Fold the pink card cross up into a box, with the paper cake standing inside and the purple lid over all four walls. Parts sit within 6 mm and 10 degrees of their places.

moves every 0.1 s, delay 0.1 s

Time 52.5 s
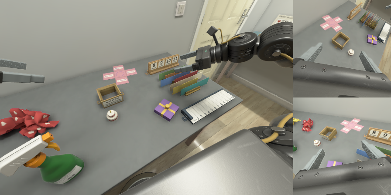C547 R534564360419547536539497592110e640551303 L412547317541563566584502446110e347529228

hold
B502500505
B508500519
L499500500 B516501538
R496501502 B522501554
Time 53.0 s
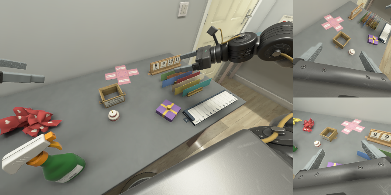C547 R534564360419547536539497592110e640551301 L411546317541563566584502446110e346529230

L495502502 B526501563
B527502563
B525501559
B520501547
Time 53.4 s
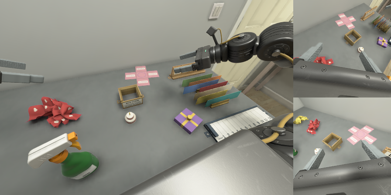C547 R534564360419547536539497592110e642551298 L411547317541563566584502446110e348529230

B512500529
hold
R504499498 L504499499
hold
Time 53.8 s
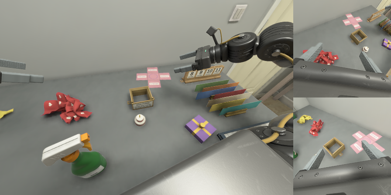C547 R534564360420548536539497592110e640551303 L411547317541563566584502446110e347529227

hold
hold
hold
hold
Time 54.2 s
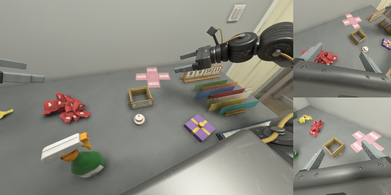C547 R534564360419547536539497592110e640551303 L412547317541563566584502446110e347529228

hold
hold
hold
L499500500
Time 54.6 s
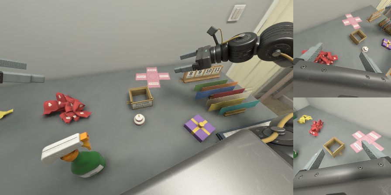C547 R534564360419547536539497592110e640551303 L412547317541563566584502446110e347529228

R499500501499501500500
R499501502497503498500
R498502506495506497500
R495504510492509495500
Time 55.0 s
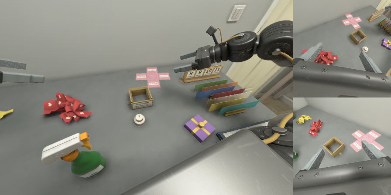C547 R534564361421549537541499591110e639552305 L412547317541563566584502446110e347529228

R493505513489512493500 L500501501
R492505515486514491500e458504552
R492505515485515490500e462483544
R492505514486515489500e471464531
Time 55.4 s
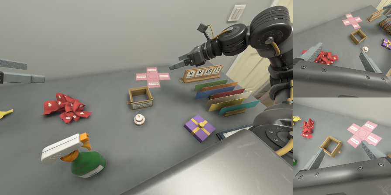C547 R531567366432562540556508582110e627559321 L412547317541563566584502446110e347529228

R494504512487515490500e478454519
R494503513487515490500e478448514
R494505513486516490500e474449513
R494505514485516490500e470450512
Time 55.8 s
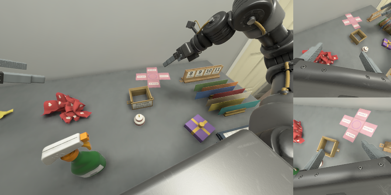C547 R528568371450578538573514567110e616543331 L412547317541563566584502446110e347529228

R494505514485516490500e466454511
R494505514485516490500e461455510
R493505513485516490500e458458509
R493504512485517490500e455461507
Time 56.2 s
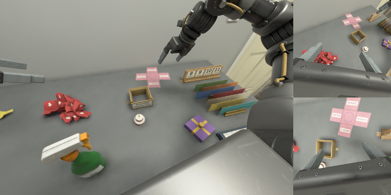C547 R526570377469590529588515546110e603524335 L412547317541563566584502446110e347529228

R493504512486516490500e452465506
R493504512486516489500e448469505
R492505513485516490500e442473505 L500499500
R489514515486515491500e438483507
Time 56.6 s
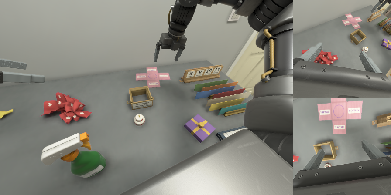C547 R523572382488598515597509522110e584509338 L412547317541563566584502446110e347529228

R486525520487514491500e434496509
R485538523491510493500e441506510
R485546524496506496500e455516511
R486549522499502499500e470525513
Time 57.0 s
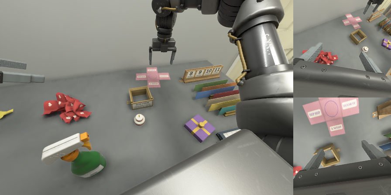C547 R518583390500600500600500505110e560506341 L412547317541563566584502446110e347529228

R486550521e476535516
R488546519
R489541517
R491530513
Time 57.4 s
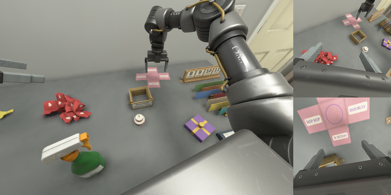C547 R512602398500600499600500504110e548518346 L412547317541563566584502446110e347529228

R493520508
R497510504
hold
hold
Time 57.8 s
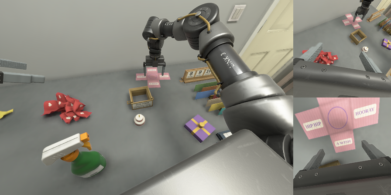C547 R510609401500600500600500504110e543526348 L412547317541563566584502446110e347529228

hold
hold
R500508500500500500493
R500517500
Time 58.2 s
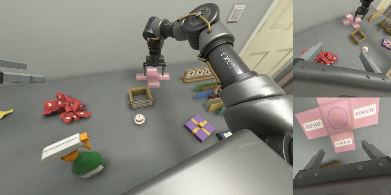C547 R510609401500600500600500504110e543526348 L412547317541563566584502446110e347529228

R501527500
R501531501e503524506
R501529500
R501523500
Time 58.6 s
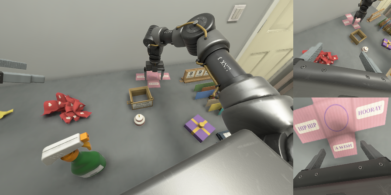C547 R510620401500600500600500504103e544532350 L412547317541563566584502446110e347529228

R500515500
R500511500
hold
R500502500
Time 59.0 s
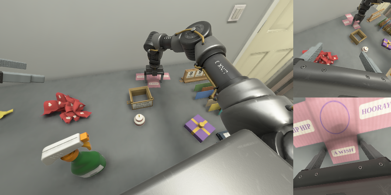C547 R510626401500600500600500504103e544537351 L412547317541563566584502446110e347529228

R500501500
hold
hold
R500501500500500500497
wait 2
R500501500500500500497
R500501500500500500497
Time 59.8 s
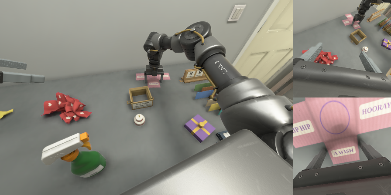C547 R510626401500600500600500504100e544537351 L412547317541563566584502446110e347529228

hold
R500501500500500500497
hold
R500501500500500500497
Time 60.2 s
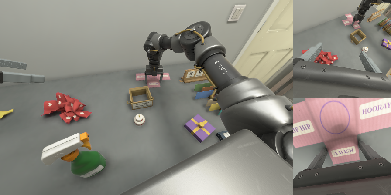C547 R510626401500600500600500504095e544537351 L412547317541563566584502446110e347529228

hold
R500501500500500500497
hold
R500501500500500500497
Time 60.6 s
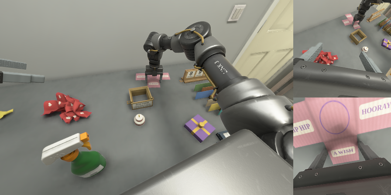C547 R510626401500600500600500504090e543537351 L412547317541563566584502446110e347529228

hold
R500497500
R501489500
R500477500
R500466500
R498457495
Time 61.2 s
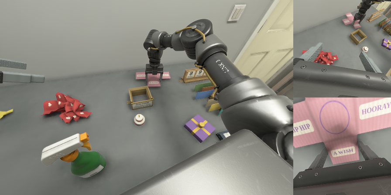C547 R510622401500600500600500504089e544535350 L412547317541563566584502446110e347529228

R497454488500499500500
R493460476500498500500
R490476462500496500500
R487489453500495500500e523479494
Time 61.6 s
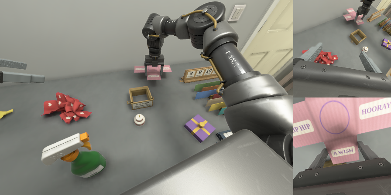C547 R509605396500600500600500505089e547524348 L412547317541563566584502446110e347529228

R486496449499495500500e518481494
R485499447499496500500e512486495
R484501447499496500500e509492497
R484501447500495500500e505494497
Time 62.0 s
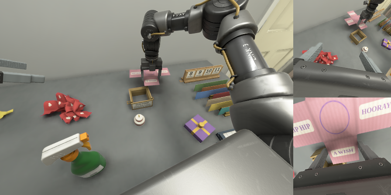C547 R503602377500600500599500512089e554516346 L412547317541563566584502446110e347529228

R485500448499495500500
R485500446499495500500
R485500447499495500500
R486502452499496500500
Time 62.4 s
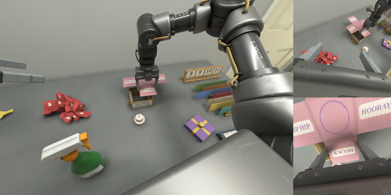C547 R497602356500600500598500518089e555514345 L412547317541563566584502446110e347529228

R488507459499496500500
R491511471
R496514485
R498512495
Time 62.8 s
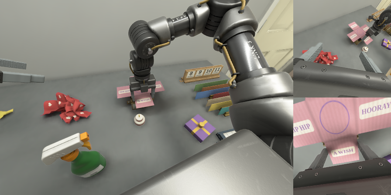C547 R493604340500600500597500523089e550514345 L412547317541563566584502446110e347529228

R500507499
hold
hold
hold
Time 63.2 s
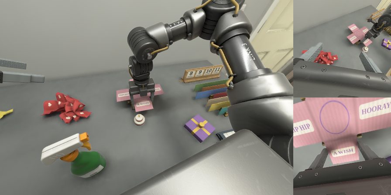C547 R492607338500600500597500523089e549516346 L412547317541563566584502446110e347529228

R500503500
R501507500
R501509499e498503501
R501508499500500500521
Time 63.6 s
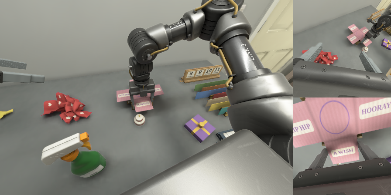C547 R492608338500600500597500523089e549517346 L412547317541563566584502446110e347529228

hold
R500502500
hold
R500499500
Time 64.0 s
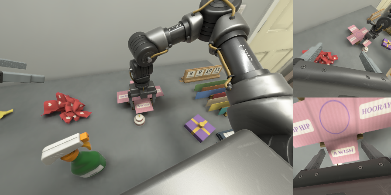C547 R493611338500600500597500523110e549518346 L412547317541563566584502446110e347529228

R500492500
R498485501
R488482507501500499500
R476485513501500498500
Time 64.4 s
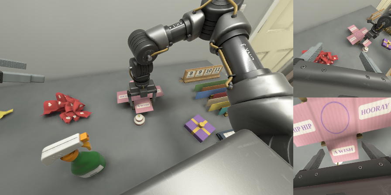C547 R492608338500600500597500523110e549516346 L412547317541563566584502446110e347529228

R464490519501500496500
R458495522501500496500e449492486
R459498522501500496500e448491482
R465498520501500497500e454495483
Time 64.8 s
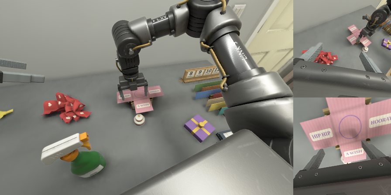C547 R480604345504600501597496523110e535513342 L412547317541563566584502446110e347529228

R476499514501500498500
R484499509501500499500
R492500505
hold
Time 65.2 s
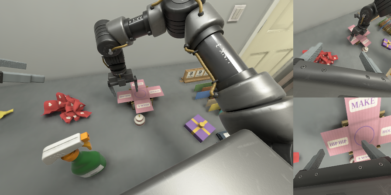C547 R469603351508600502597492523110e521513337 L412547317541563566584502446110e347529228

hold
hold
R501508500
R502516500
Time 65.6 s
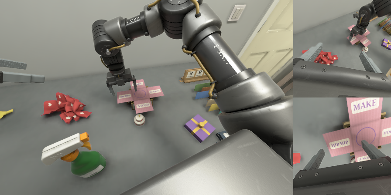C547 R468603352508600502597492523110e520513336 L412547317541563566584502446110e347529228

R502521500
R501520501
R500517500
R500513500
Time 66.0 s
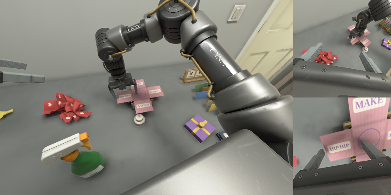C547 R469610352508600502597492523110e520517338 L412547317541563566584502446110e347529228

R500511499
R501513500500500500460
R507511502499500501460
R514507504499500501460
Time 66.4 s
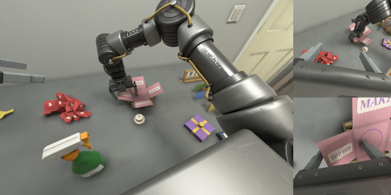C547 R469614352510599503597490523110e518520339 L412547317541563566584502446110e347529229

R513503503499500502460
R506503501499500502468
hold
R495504499
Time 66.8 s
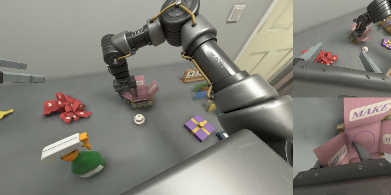C547 R473614353510599503597490523064e521519340 L412547317541563566584502446110e346529228

hold
R495504499499500503500
R497502499498499510500
R500499500496499518491
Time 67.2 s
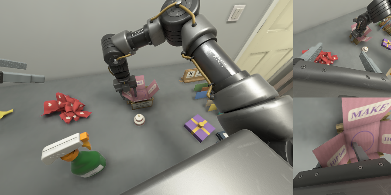C547 R473614353510599502597490523061e522519341 L412547317541563566584502446110e347529229

R503497501494500523500
R505497502494500523480e565510517
R505498501495500521500
R502499501496500518490
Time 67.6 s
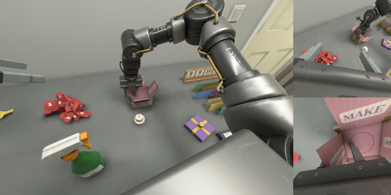C547 R475612354486599497596514523042e542521347 L412547317541563566584502446110e346529228

R505501502496500513500
R505503501497499510483
R505503501498500506500
hold
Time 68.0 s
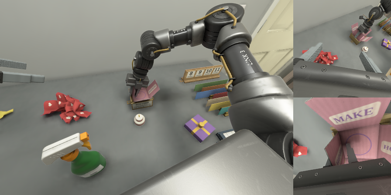C547 R478611354468594492592533522018e559526349 L412547317541563566584502446110e347529229

R499502500500500501500
R499502500500500499500
R495503499501500494500
R491504498503500487540
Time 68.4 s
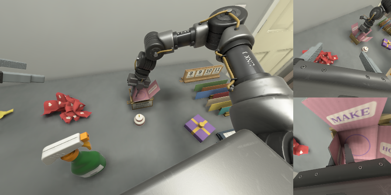C547 R478612354466594492591535522016e561527350 L412547317541563566584502446110e347529228

R484504496504499483540
R478504495504499482540
R474503493504500484540
R471501493503500488540
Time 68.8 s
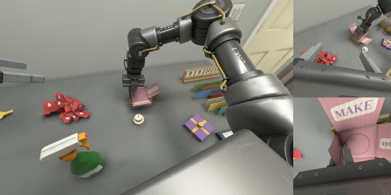C547 R475611354486599496596514523011e541521347 L411546317541563566584502446110e345529229

R477495495502499493540 L493502500
R486485497501499499540
R497473499500500501540
R506461500500502501540 L504499501
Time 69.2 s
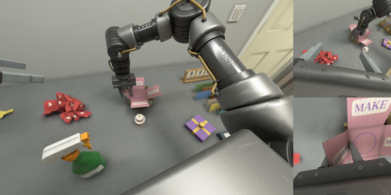C547 R470609352499600500597501524050e528517341 L412547317541563566584502446110e348529228

R511457499500508501540e515472491 L505499501
R513460496500516501531e519475492 L502500501
R516474493500526501500e524485498
R520490490501533501500e527495504
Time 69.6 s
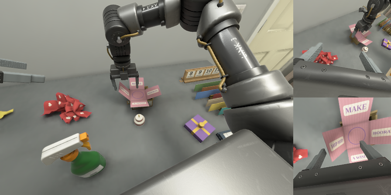C547 R472593351498600500599502514108e532507338 L412547317541563566584502446110e347529228

R523499489501536502500e526494502
R524500489501537502500e525494501 L501500500
R524500489500537502500e524497502 L500500499
R522500488500537501500e522500503
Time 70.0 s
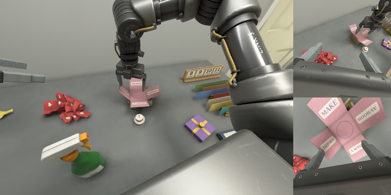C547 R481590347496600503594505467110e543504339 L412547317541563566584502446110e347529228

R523500489501538501500e521499502
R523500489501538501500e519492496
R524500489501537502500e519491495
R524502489500537502500e518495497
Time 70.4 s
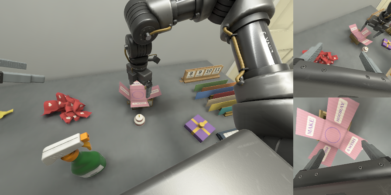C547 R490591343496600506566507425110e552504339 L412547317541563566584502446110e347529228

R520510490500531501500
R514519493500523500500
R508523497500513500500
R503518500500506500500
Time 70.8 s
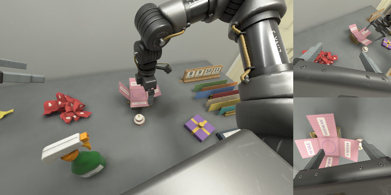C547 R498594339498600508528509404110e557504340 L412547317541563566584502446110e347529229

R501510500
R500503499
hold
hold
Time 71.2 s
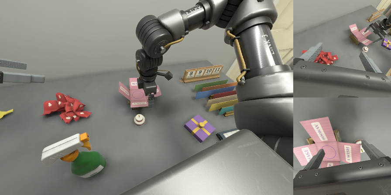C547 R499599339498600509523509403110e556507341 L412547317541563566584502446110e347529228

R500500500
R499504499
R496511497
R493519495
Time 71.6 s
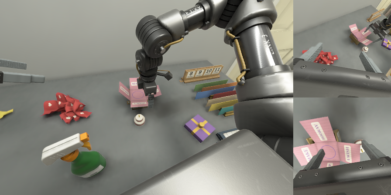C547 R499600339498600508523509403110e556508342 L412547317541563566584502446110e347529228

R490526494
R492526495
R496520497
R499512499
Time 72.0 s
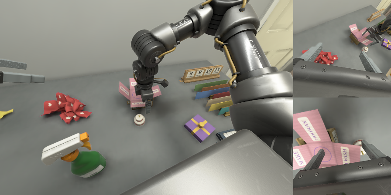C547 R495609337498600508523509403110e550514344 L412547317541563566584502446110e347529228

R501507500
R502504501
R504503503
R506503504e506500500
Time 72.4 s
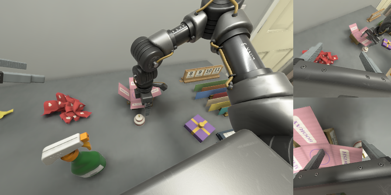C547 R495612337498600509523509403110e549516346 L412547317541563566584502446110e347529228

R508503505e508500500
R508503505e508501501
R506503503
R503504502
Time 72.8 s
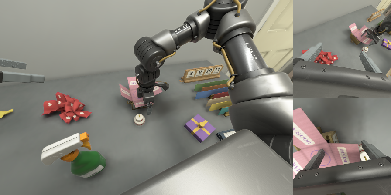C547 R498613338498600509523509403110e552516346 L412547317541563566584502446110e347529228

R501506501
R500506500
R501506500
hold
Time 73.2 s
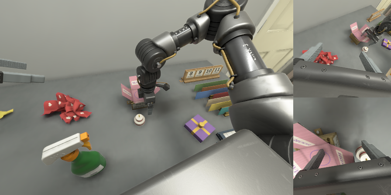C547 R498614339498600509523509403110e552517346 L412547317541563566584502446110e347529228

hold
R500504499
hold
hold
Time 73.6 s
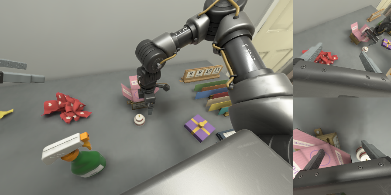C547 R498615339498599510523510403110e552518347 L412547317541563566584502446110e347529229

hold
R499503507498500500460
R497502513498500500460
R498502511498500499460
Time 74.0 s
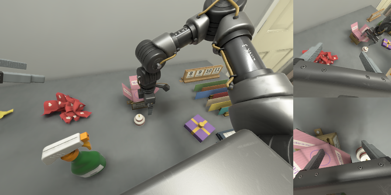C547 R498615340497599510523511403106e552518347 L412547317541563566584502446110e347529229

R499502505498500499472
hold
hold
hold
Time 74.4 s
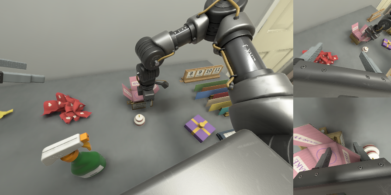C547 R497614343497599510523510403064e553518346 L412547317541563566584502446110e347529228

R501503497497499499500
R500501499490499498500
R500498501483500496492
R499497503478500495500
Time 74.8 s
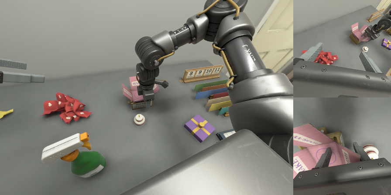C547 R497614343498600507523507403064e553518347 L412547317541563566584502446110e347529228

R499496506478500494481
R499498506480500495500
R499499505482500495490
R498501507487500497500
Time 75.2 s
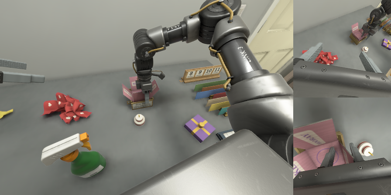C547 R497612345505598479523478405044e550521347 L412547317541563566584502446110e347529228

R498502507490500498484
R499503507495500499500
hold
hold
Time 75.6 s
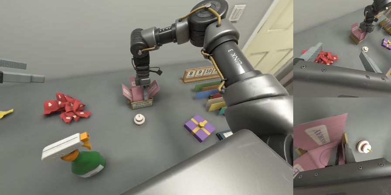C547 R496612348508594465522465409018e544523348 L412547317541563566584502446110e347529228

R501502500501500500500
R501503497506500501500e509495499
R503503492513500503540
R504503486518500504540
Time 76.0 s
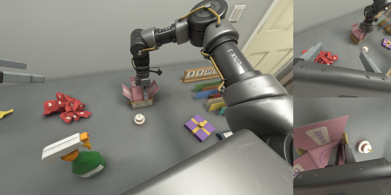C547 R496612348508594468522467408019e545522347 L412547317541563566584502446110e347529228

R506504479518500504540
R505502479516500504540
R505497483512500503540
R502489490507500502540
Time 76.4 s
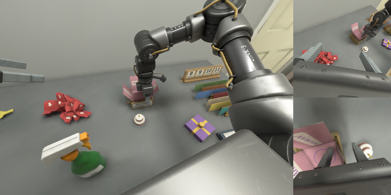C547 R497612343503599490523489403056e553519347 L412546317541563566584502446110e347529228

R501479497503500501534
R500465500500500500500
R501456501499498500500e507470486
R502457507500488500500
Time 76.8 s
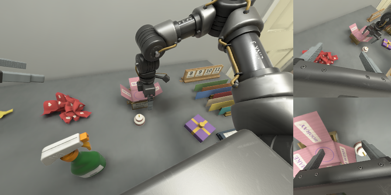C547 R498604340500600499523499403110e556513344 L412546317541563566584502446110e347528228

R504466514501476500500
R506481520501466501500
R507493523500460501500
R508499525500458501500e507497498
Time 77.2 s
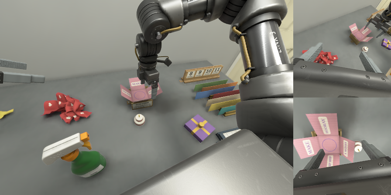C547 R500591345500600499549500413110e559504340 L412547317541563566584502446110e347529229

R508500524501458501500e505496497
R508499524502458501500
R507499523502458501500
R507499524501458501500
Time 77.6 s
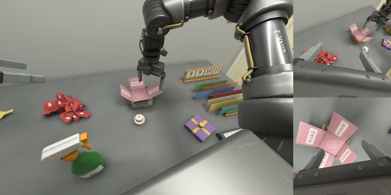C547 R503590354499600499589501454110e562503339 L412547317541563566584502446110e347529228

R508501524501459501500
R507509521501463501500
R506517516501470501500
R503521509500482501500e502516509
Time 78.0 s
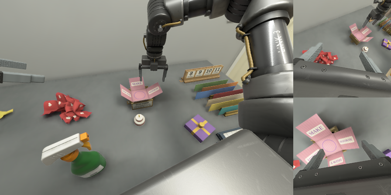C547 R505591363497600499600503507110e562504339 L412547317541563566584502446110e347529228

R501518504500492501500e503516509
R500512501
hold
hold
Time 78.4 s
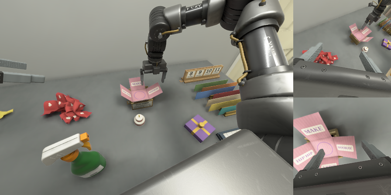C547 R506599366496600499597504524110e563509342 L412547317541563566584502446110e347529228

hold
hold
R500508499
R500517498
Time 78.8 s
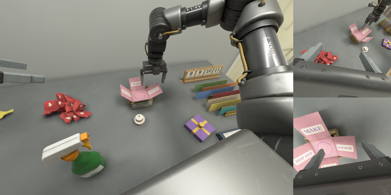C547 R506599366496600499597504524110e563509342 L412547317541563566584502446110e347529228

R499527497
R499530498
R499528498
R500520500
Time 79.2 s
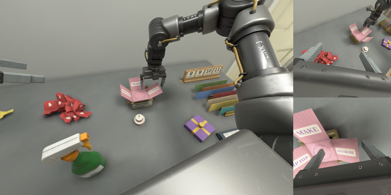C547 R506608365496600499597504524110e562515345 L412547317541563566584502446110e347529228

R501513502
R502509503501500500461
R502505502501500498500
R501502501501500495500
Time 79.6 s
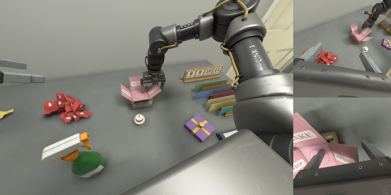C547 R506614365496600499597504523110e562519347 L412547317541563566584502446110e347529228

R501499500501500492500
R503498501502500490500
R504497501504500485500
R503494501504500482500
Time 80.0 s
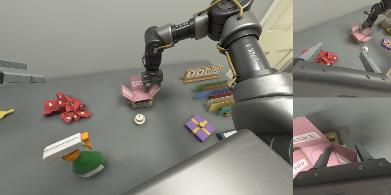C547 R506613366501600500597499524073e557517347 L412547317541563566584502446110e347529229

R497488499504501482500
R489484497504501484500
R479484495504500486500e442487480
R473488493503500488500e439488475
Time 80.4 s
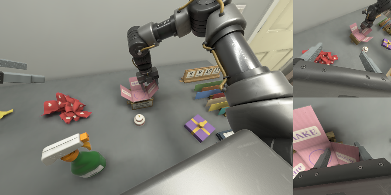C547 R504608365524597506594475522071e539513343 L412547317541563566584502446110e347529228

R469494492502500492500e447495478
R467500492e460503484
R474504494
R485505497
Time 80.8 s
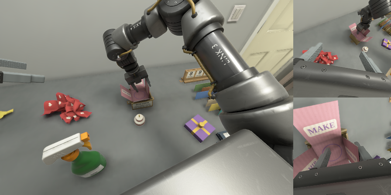C547 R492606362535593509591464522071e518511335 L412547317541563566584502446110e347529229

R500500500499500505500
R513494503497500510500
R525493506496500515500
R530498507496500516539e573497522
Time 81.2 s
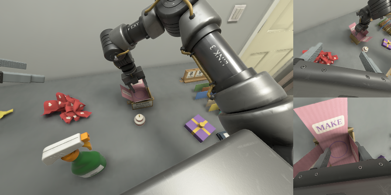C547 R490606362530595507593469522071e521511336 L412547317541563566584502446110e347529228

R526504506497500515500
R519506505497500512500
R509497502498500507500
R504484501499500504500
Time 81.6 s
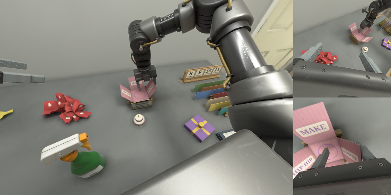C547 R499606364510599503597489523088e545511343 L412547317541563566584502446110e346529228

R501468500499499504500
R502461501499495505500
R497466504498483504500
R490479508498470503500
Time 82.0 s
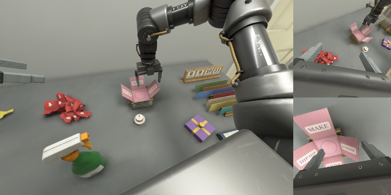C547 R501598365505600501597495524110e554506341 L412547317541563566584502446110e347529228

R484491510498462501500
R482497511499461501500e481500498
R483499510499461500500e480502499
R485500509499460501500e480502499
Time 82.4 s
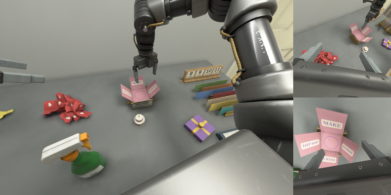C547 R496590368501600499575500566110e549503338 L412547317541563566584502446110e347529228

R485499510499459501500e480504500
R485499510499460501500e480506500
R483499510499460501500e479507500
R484502509499461501500e478507499
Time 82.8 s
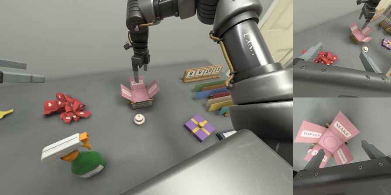C547 R490590372500600498530502596110e540504339 L412547317541563566584502446110e347529228

R486509508499465501500e481512502
R490518506499473500500e485515504
R495521504500484500500e492514506
R498519502500493500500e498512506
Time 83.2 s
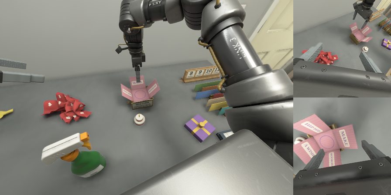C547 R484593375501600496483504598110e533509339 L412547317541563566584502446110e347528228

R500511501
hold
hold
hold
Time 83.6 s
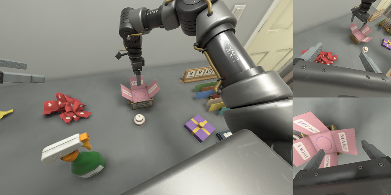C547 R484599376501600496476504597110e532512340 L412547317541563566584502446110e347529228

hold
R500507500
R500515500
R500525500
R500529500e503522510
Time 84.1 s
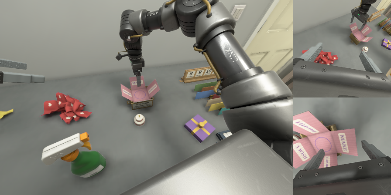C547 R484601376501600496477504597110e532514341 L412547317541563566584502446110e347529228

R501528500e503523510
R501522500
R500515500
R499509499501500500461
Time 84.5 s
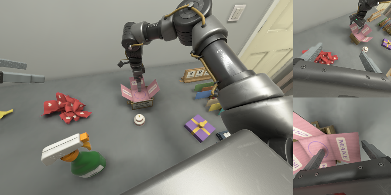C547 R484612376501600496477504597110e533521345 L412547317541563566584502446110e347529228

R499504499502500501500
R499501499504500501500
R500500502507500502500
R500499504509500502500
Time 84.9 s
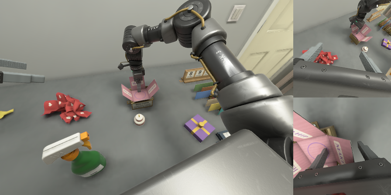C547 R484613376501600497477503597088e533522346 L412547317541563566584502446110e347529229

R500497503514500504500
R500493501518500505500
R502488496518500505500
R503484489515500504500
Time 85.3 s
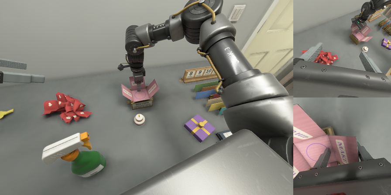C547 R484611375497599515477485596071e540519346 L412547317541563566584502446110e347529229

R505484480513500503500
R506488472511500502500
R507495468507500501500
R508500468
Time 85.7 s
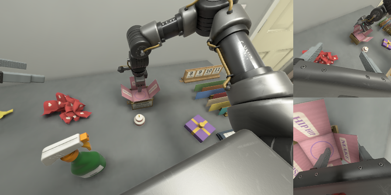C547 R485606368492594533478466592071e545513344 L412547317541563566584502446110e347529228

R507504475
R504504485
R501500499495500499500
R497495511490500498500
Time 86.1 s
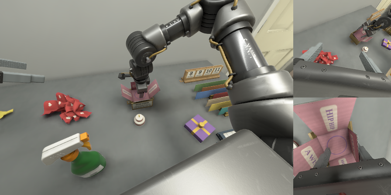C547 R488606358492593535478464591071e545511343 L412547317541563566584502446110e347529228

R495494523485500497500
R493498528484500496539
R494504526486500497500
R495507519489500498500
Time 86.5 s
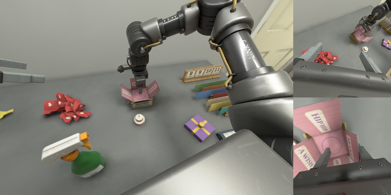C547 R486605365496598519477481595071e545513344 L412547317541563566584502446110e347529228

R497507512495500499500
R499504508501500500500
R499503505504500501500
R499502504504500501500
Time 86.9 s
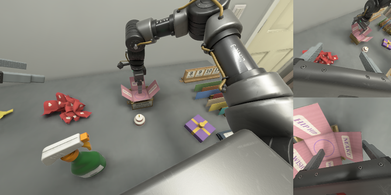C547 R485607371498600509477491597110e542517345 L412547317541563566584502446110e347529228

R499501503
hold
hold
hold
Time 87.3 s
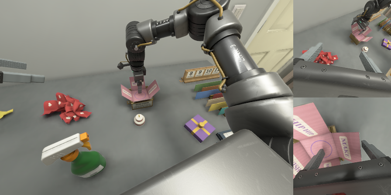C547 R484608372497599513477486596110e542517345 L412547317541563566584502446110e347529228

R501505499e499500500
R501510499
R500512499
R500511500
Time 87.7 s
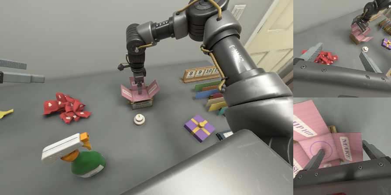C547 R484610372497599513477486596110e541517345 L412547317541563566584502446110e347529228

R500509500
R500510500
hold
R500507501
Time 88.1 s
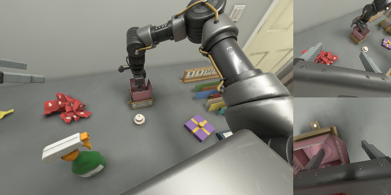C547 R484613372497599512477487596110e541519346 L412547317541563566584502446110e347529229

R500501501
hold
hold
hold
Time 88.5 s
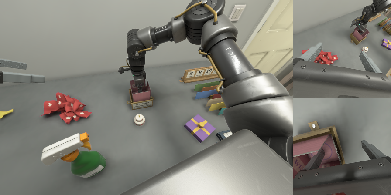C547 R484614372497599513477486596110e541520346 L412547317541563566584502446110e347529228

R501504497502500500484
R501508495503500501500
R502512494503500501500
R501514496
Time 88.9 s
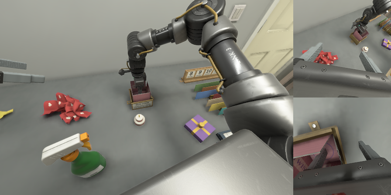C547 R485616371496599516477484596094e541521346 L412547317541563566584502446110e347529228

R501515498501500500500
R500515500
R500512500
R500509500
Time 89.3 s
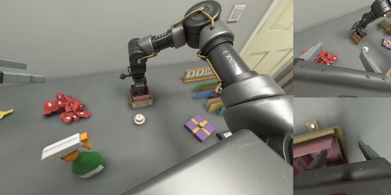C547 R485622370496598517477482596094e541524347 L412547317541563566584502446110e347529228

hold
hold
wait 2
R500494500
R500483500
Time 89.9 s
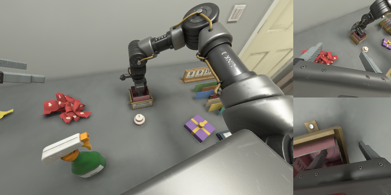C547 R485623370496599517477483596094e541525348 L412547317541563566584502446110e347529228

R500468500
R500457500
R501448500
R500446497500501500469e505465485
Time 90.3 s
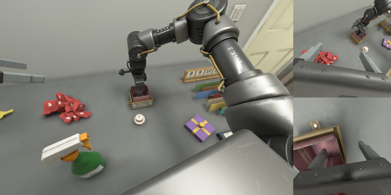C547 R485612370496598517477482596094e543519346 L412547317541563566584502446110e347529228

R501455484498506500500e504469485
R502469469496512500500
R504487454495518500500
R505501446495522500500
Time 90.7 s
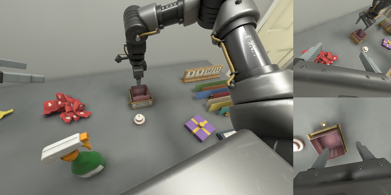C547 R485594364497599515485484598073e545507341 L412547317541563566584502446110e347529228

R505510442494524500500
R504511442493524501500
R503511441493524501500e496504502
R504512442494523501500e493503501
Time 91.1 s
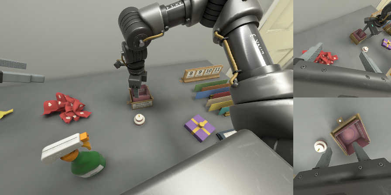C547 R487596343500600509515492598063e545507341 L412547317541563566584502446110e347529228

R503515448494520500500
R502518459495517500500
R501519476496510500500
R501518489498504500500
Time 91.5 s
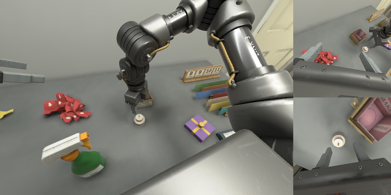C547 R488601323500600502542498591063e542509342 L412547317541563566584502446110e347529229

R500512497
R500505499
hold
hold
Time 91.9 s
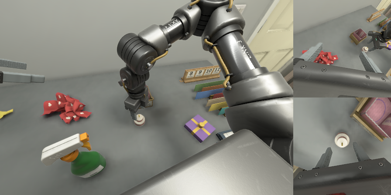C547 R488606320500600500546500589063e540513343 L412547317541563566584502446110e347529228

hold
R501508500500500501486
R501516500
R501524500
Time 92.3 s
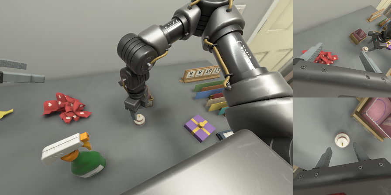C547 R488607320500600500545500589063e540514343 L412547317541563566584502446110e347529228

R500526500
R500523500
R500518500
R500509500
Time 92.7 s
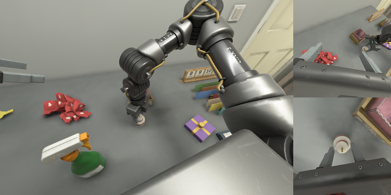C547 R489617320500600500545500589049e538521346 L412547317541563566584502446110e347529228

hold
hold
R501500500500500500497
hold
R500500500
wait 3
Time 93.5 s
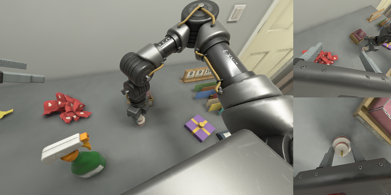C547 R489619320500600500545500589049e537523346 L412547317541563566584502446110e347529228

hold
R501500500500500500497
hold
R500500500500500500497
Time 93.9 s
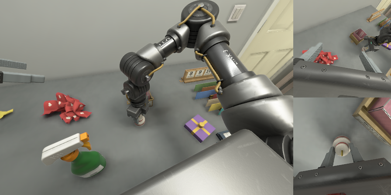C547 R489619320500600500545500589043e537523346 L412547317541563566584502446110e347529228

hold
R500500500500500500497
hold
R500500500500500500497
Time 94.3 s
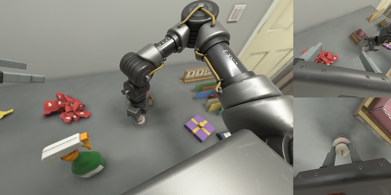C547 R489619320500600500545500589037e537523346 L412547317541563566584502446110e347529228

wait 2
R500498499
R500491499
R501482500e504483494
R501470500
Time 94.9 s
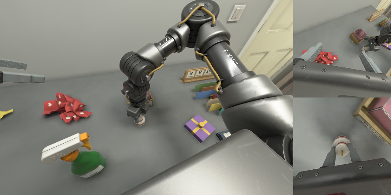C547 R489618319500600500545500589036e537522346 L412547317541563566584502446110e347529228

R501459500500501500500
R500450502500504500500
R500449506500508500500
R500461515500519499500
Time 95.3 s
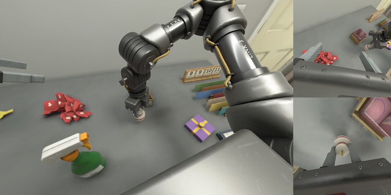C547 R489603320499600500547500588036e542511342 L412547317541563566584502446110e347529228

R500477524499531499500e512488495
R500491530499538500500e508492496
R500497532500539500500e506493496
R500500531501539500500e503498499
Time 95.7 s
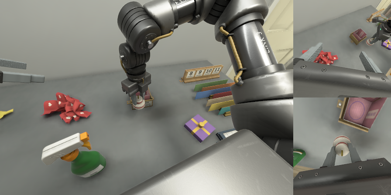C547 R489592328500600500575500566036e547504339 L412547317541563566584502446110e347529228

R500500530501539500500e502504503
R500500530500539500500e502507505
R500500531500539500500e500502501
R499500531500539500500e498498498
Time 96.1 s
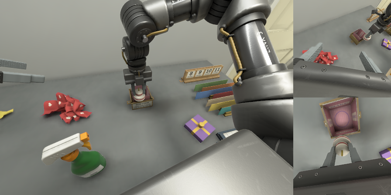C547 R489592340500600500598500518036e548505340 L412547317541563566584502446110e347529228

R499500529501537500500e497500500
R500499526501534500500e497505503
R500501522501529500500e498507504
R501505516500521500500e498508504
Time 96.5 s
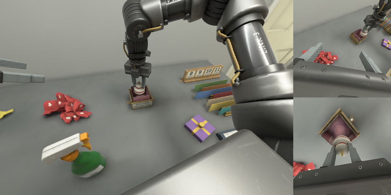C547 R488592352500600500594500467036e547505340 L412547317541563566584502446110e347529228

R501509509500512500500e498507504
R500507504
hold
hold
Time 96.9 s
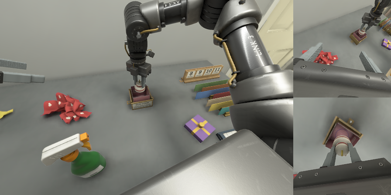C547 R488594356500600500585500448036e546508341 L412547317541563566584502446110e347529228

hold
hold
R500508500
R501517500
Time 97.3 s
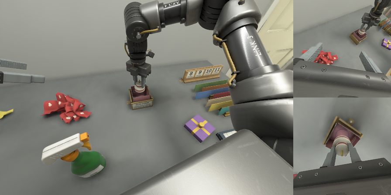C547 R488595357500600500586500448036e546508341 L412547317541563566584502446110e347529228

R501528500
R500533501
R500536500
R500536500
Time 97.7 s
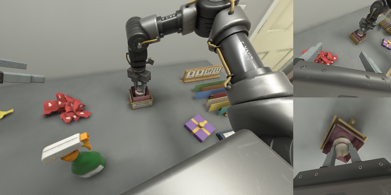C547 R488606357500600500586500448036e546514344 L412547317541563566584502446110e347529228

R500530500
R501522500
R500515500
R500511499
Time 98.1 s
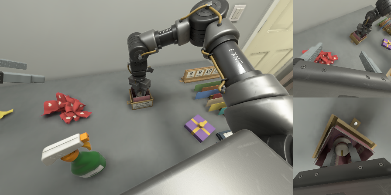C547 R489617357500600500586500448036e544522347 L412547317541563566584502446110e347529228

R500506500
hold
hold
R500500500500501500510
hold
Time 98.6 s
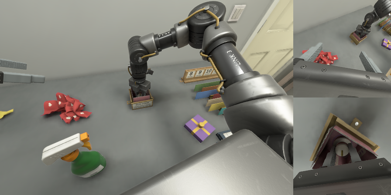C547 R488619357500600500586500448036e544524348 L412547317541563566584502446110e347529228

R500500500500500500500
hold
R500499500
R500492500
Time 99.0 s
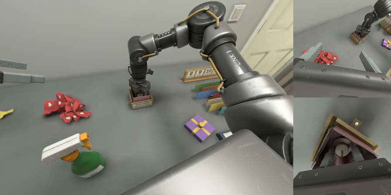C547 R488619357500600500585500448046e544524348 L412547317541563566584502446110e347529228

R500483500e502486495
R500471499e504477492
R500462499
R500458499
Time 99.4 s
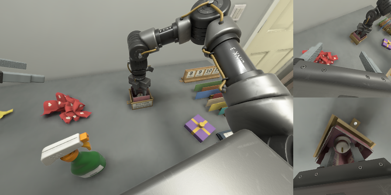C547 R488613356500600500585500448046e545519346 L412547317541563566584502446110e347529228

R500461500
R501469501
R501479501
R500490500
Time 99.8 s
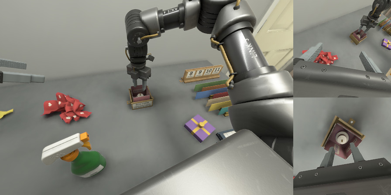C547 R488598357500600500585500448046e546510343 L412547317541563566584502446110e347529228

hold
hold
hold
B498500496
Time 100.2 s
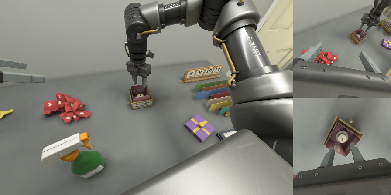C547 R488595357500600500585500448046e546509342 L412547317541563566584502446110e347529228

B492500486
B484500469
R503499498 B475501451
L505498498 B468502436
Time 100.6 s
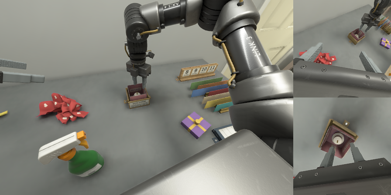C547 R489595356501600500585499448046e545509343 L412547317542563566584501446110e347529226

R505498499 B463503426
B461503422
L500500500 B460504421
B461504424
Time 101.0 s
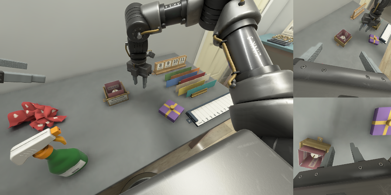C547 R489595357500600500585500448046e542509345 L412547317541563566584502446110e345529226

R499500499 B463503430
B469503443
R499500500 B476502456
L497500500 B484502471
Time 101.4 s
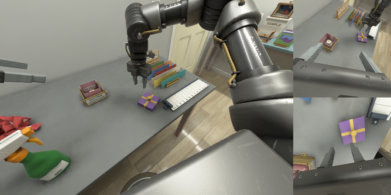C547 R489595357500600500585500448046e544509344 L412546317541563566584502446110e346529227

R496501501
R496501500 L495501500
hold
R499501501
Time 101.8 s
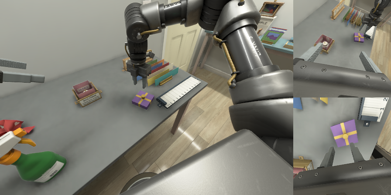C547 R489595356500600500585500448046e547509342 L412547317541563566584502446110e347528228

hold
hold
L501500500
hold
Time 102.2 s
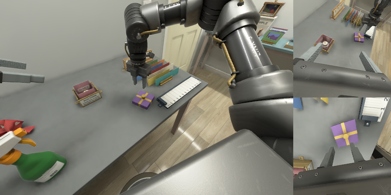C547 R488595357500600500585500448046e546509342 L412546317541563566584502446110e346529228

hold
hold
hold
R502500500502496501505 B500500500
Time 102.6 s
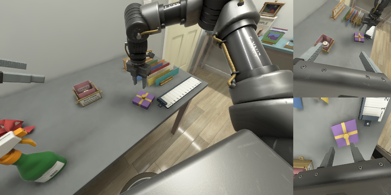C547 R489595357500600500585500448046e547509342 L412547317541563566584502446110e347529228

R502501501504492502500
R503501501508487504500
R504501501510483505500
R506501501512479506500
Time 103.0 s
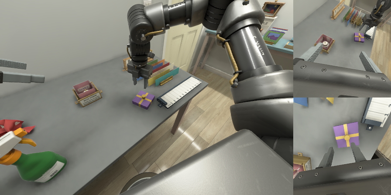C547 R489596357496600507591506459051e550509342 L412547317541563566584502446110e347529228

R506501502513476506500
R506501502514475506500
R505501502514476506500
R505501501513476507500e531505500
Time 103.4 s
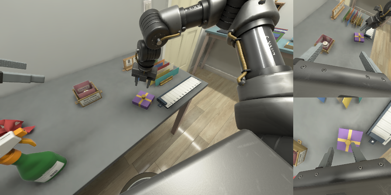C547 R492596358483596522598519493051e559509342 L412547317541563566584502446110e347529228

R505501500513476507500e535508500
R506501500514476507500e536512500
R506501500514475507500e536517499
R505500500513476506500e539520499
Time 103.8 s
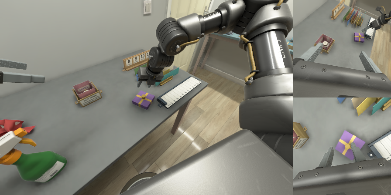C547 R494597358466589531592526530051e572512342 L412547317541563566584502446110e347529228

R505500499513476506500e541524498
R505500499514475507500e543528496
R505500498514475507500
R505500498514475507500
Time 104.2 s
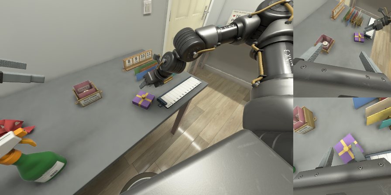C547 R496597357447579532574524563051e588521341 L412547317541563566584502446110e347529228

R505500498514475507500
R505501498514476507500
R505501497514475507500
R505501496514475506500
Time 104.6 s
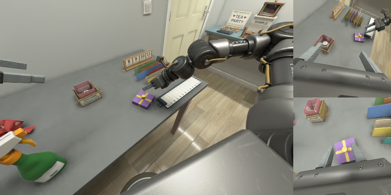C547 R497597356431568525547516587051e604533338 L412547317541563566584502446110e347529228

R504503496513476506500
R498513497511480505500
R492522499508485504500e499517503
R490524500505491503500e492511507
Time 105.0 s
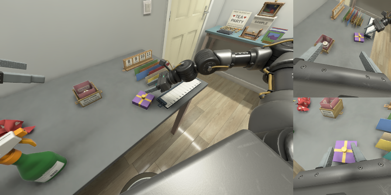C547 R498600355420559513518503598051e613543334 L412547317541563566584502446110e347529228

R491518501e491507507
R495510500e495505504
hold
hold
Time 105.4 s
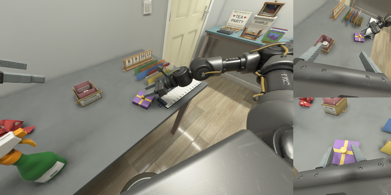C547 R495606355419557510513500599051e610546336 L412547317541563566584502446110e347529228

hold
hold
R496505501500500500484
R493511501
R490517501
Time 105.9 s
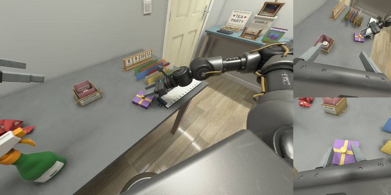C547 R495606355419557511513500599051e610547336 L412546317541563566584502446110e347528228

R490520502
R493519501
R497514500
R500507500
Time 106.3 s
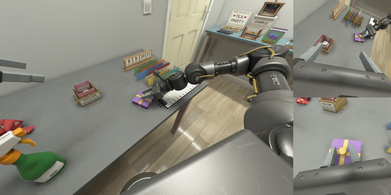C547 R491614356419557510513500599035e606551339 L412546317541563566584502446110e347528228

hold
hold
hold
R500500500500500500496
hold
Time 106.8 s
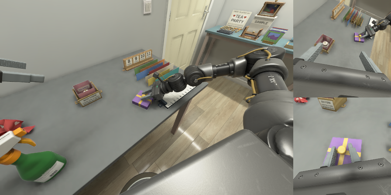C547 R491616356419557511513500599035e605552339 L412546317541563566584502446110e347528228

hold
hold
R500500499500500499496
hold
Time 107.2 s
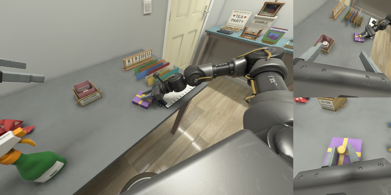C547 R491616356419557511513500599027e605552339 L412546317541563566584502446110e347528228

R500500500500500500496
hold
R500500500500500500496
hold
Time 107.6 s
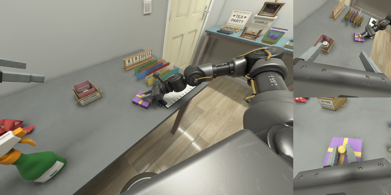C547 R491616356419557511513500599023e605552339 L412546317541563566584502446110e347528228

R500495500500500500496
R500487500
R500474500
R500462499
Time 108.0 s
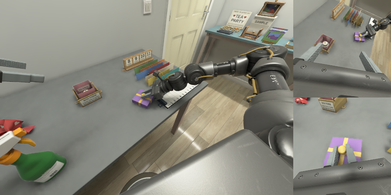C547 R491612356419557511513500599023e605551339 L412546317541563566584502446110e347528228

R497452500e503471496
R492447500
R479454501500502499500
R462467503500504498500
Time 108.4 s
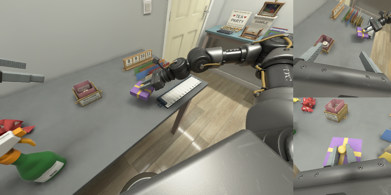C547 R489594356419557511513500599023e606541338 L412546317541563566584502446110e347528228

R449482505500506497500
R443494507500507497500e437477522
R442498506501507497500e434481519
R443499506501507497500e433484514
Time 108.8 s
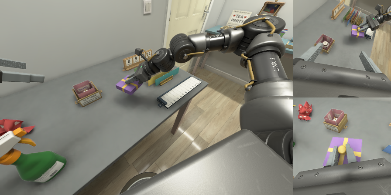C547 R469588358422561517521499598023e588531345 L412547317541563566584502446110e347529228

R443498505501507497500
R444499506501507497500
R443499506501507497500
R443499506501507497500
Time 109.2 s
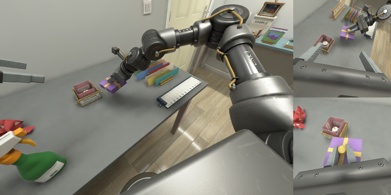C547 R447587360427564525530497595023e561526349 L412547317541563566584502446110e347529228

R443499506500507497500
R443499506500507497500e432493485
R443499506501507497500e433496481
R444498506501507497500
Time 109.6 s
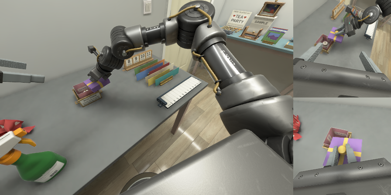C547 R424587363432567531538496592023e534524346 L412547317541563566584502446110e347529228

R447499505501507497500
R452499505501506498500
R463503504501504498500
R480509503500503499500
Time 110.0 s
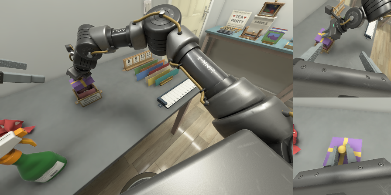C547 R403587364438569537546493589023e509525336 L412547317541563566584502446110e347529228

R492511503
hold
hold
hold
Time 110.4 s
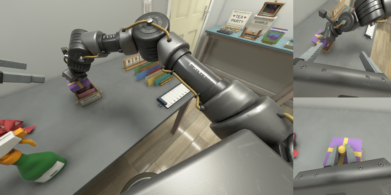C547 R399590365439569538547493588023e502528332 L412547317541563566584502446110e347529228

hold
R500503499
R501506500
R501508500
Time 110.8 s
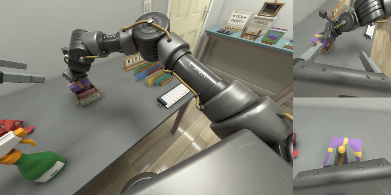C547 R399590365439569538547493588023e502529333 L412547317541563566584502446110e347529228

R502507500
R502507500
R503506500
R505503500
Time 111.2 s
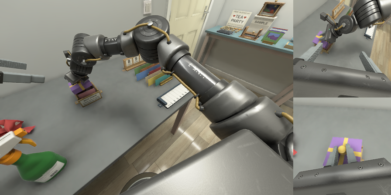C547 R400593365439569538547493588023e503530333 L412547317541563566584502446110e347529228

R507501499
R506500499
R505501500500500502500
R504502500501500506500
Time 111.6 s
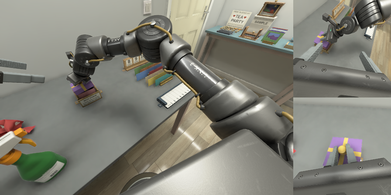C547 R402594365439569538547493588023e504530335 L412547317541563566584502446110e347529228

R504504500501500509500
R505506500501500511500
R505507500500500511500
R502507500500500507500
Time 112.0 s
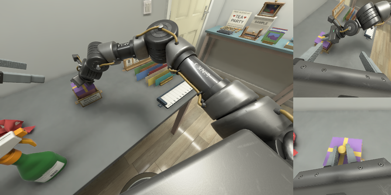C547 R404596365431561539548498588023e511534339 L412547317541563566584502446110e347529228

R498507500
R497507499
R498508499
R499508500
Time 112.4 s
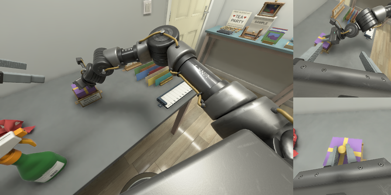C547 R403599365428558539548500588023e513538341 L412547317541563566584502446110e347529228

R500506501
R501504500
hold
R500501499500500500500
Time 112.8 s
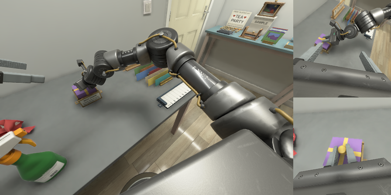C547 R403601365428558539548500588023e512539341 L412547317541563566584502446110e347529228

hold
hold
R500501500500500500529
hold
hold
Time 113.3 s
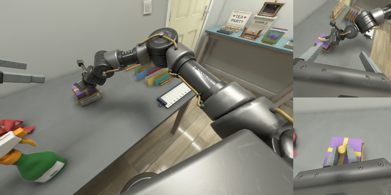C547 R403601365428557540548500588033e512539342 L412547317541563566584502446110e347529228

hold
hold
hold
R502496499
R505491497
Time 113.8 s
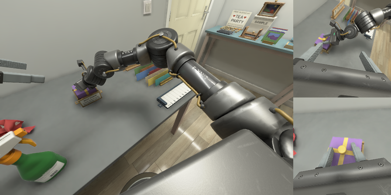C547 R403601365428557540548500588052e512540341 L412547317541563566584502446110e347529228

R510483494e509483501
R517476491
R524472488
R530470484
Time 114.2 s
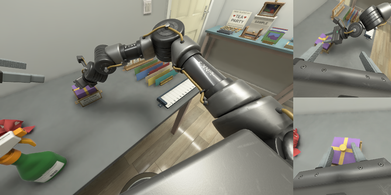C547 R408594362428557540548500588052e516534342 L412547317541563566584502446110e347529228

R531473483
R529476484
R523482488
R516487491500499500500
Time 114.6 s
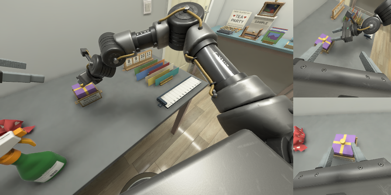C547 R418584357428557540548500588052e526524344 L412546317541563566584502446110e347529228

R509493495
R504497498
hold
hold
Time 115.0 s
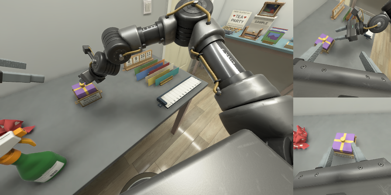C547 R423581354428557539548500588052e530521344 L412547317541563566584502446110e347529228

hold
hold
hold
hold
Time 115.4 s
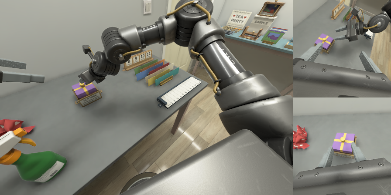C547 R423581354428557539548500588052e530521344 L412547317541563566584502446110e347529228

hold
hold
hold
hold
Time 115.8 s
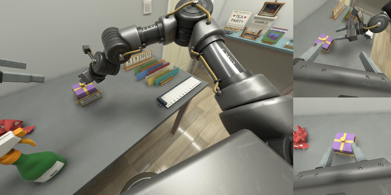C547 R423581354428557539548500588052e530521344 L412547317541563566584502446110e347529228

done
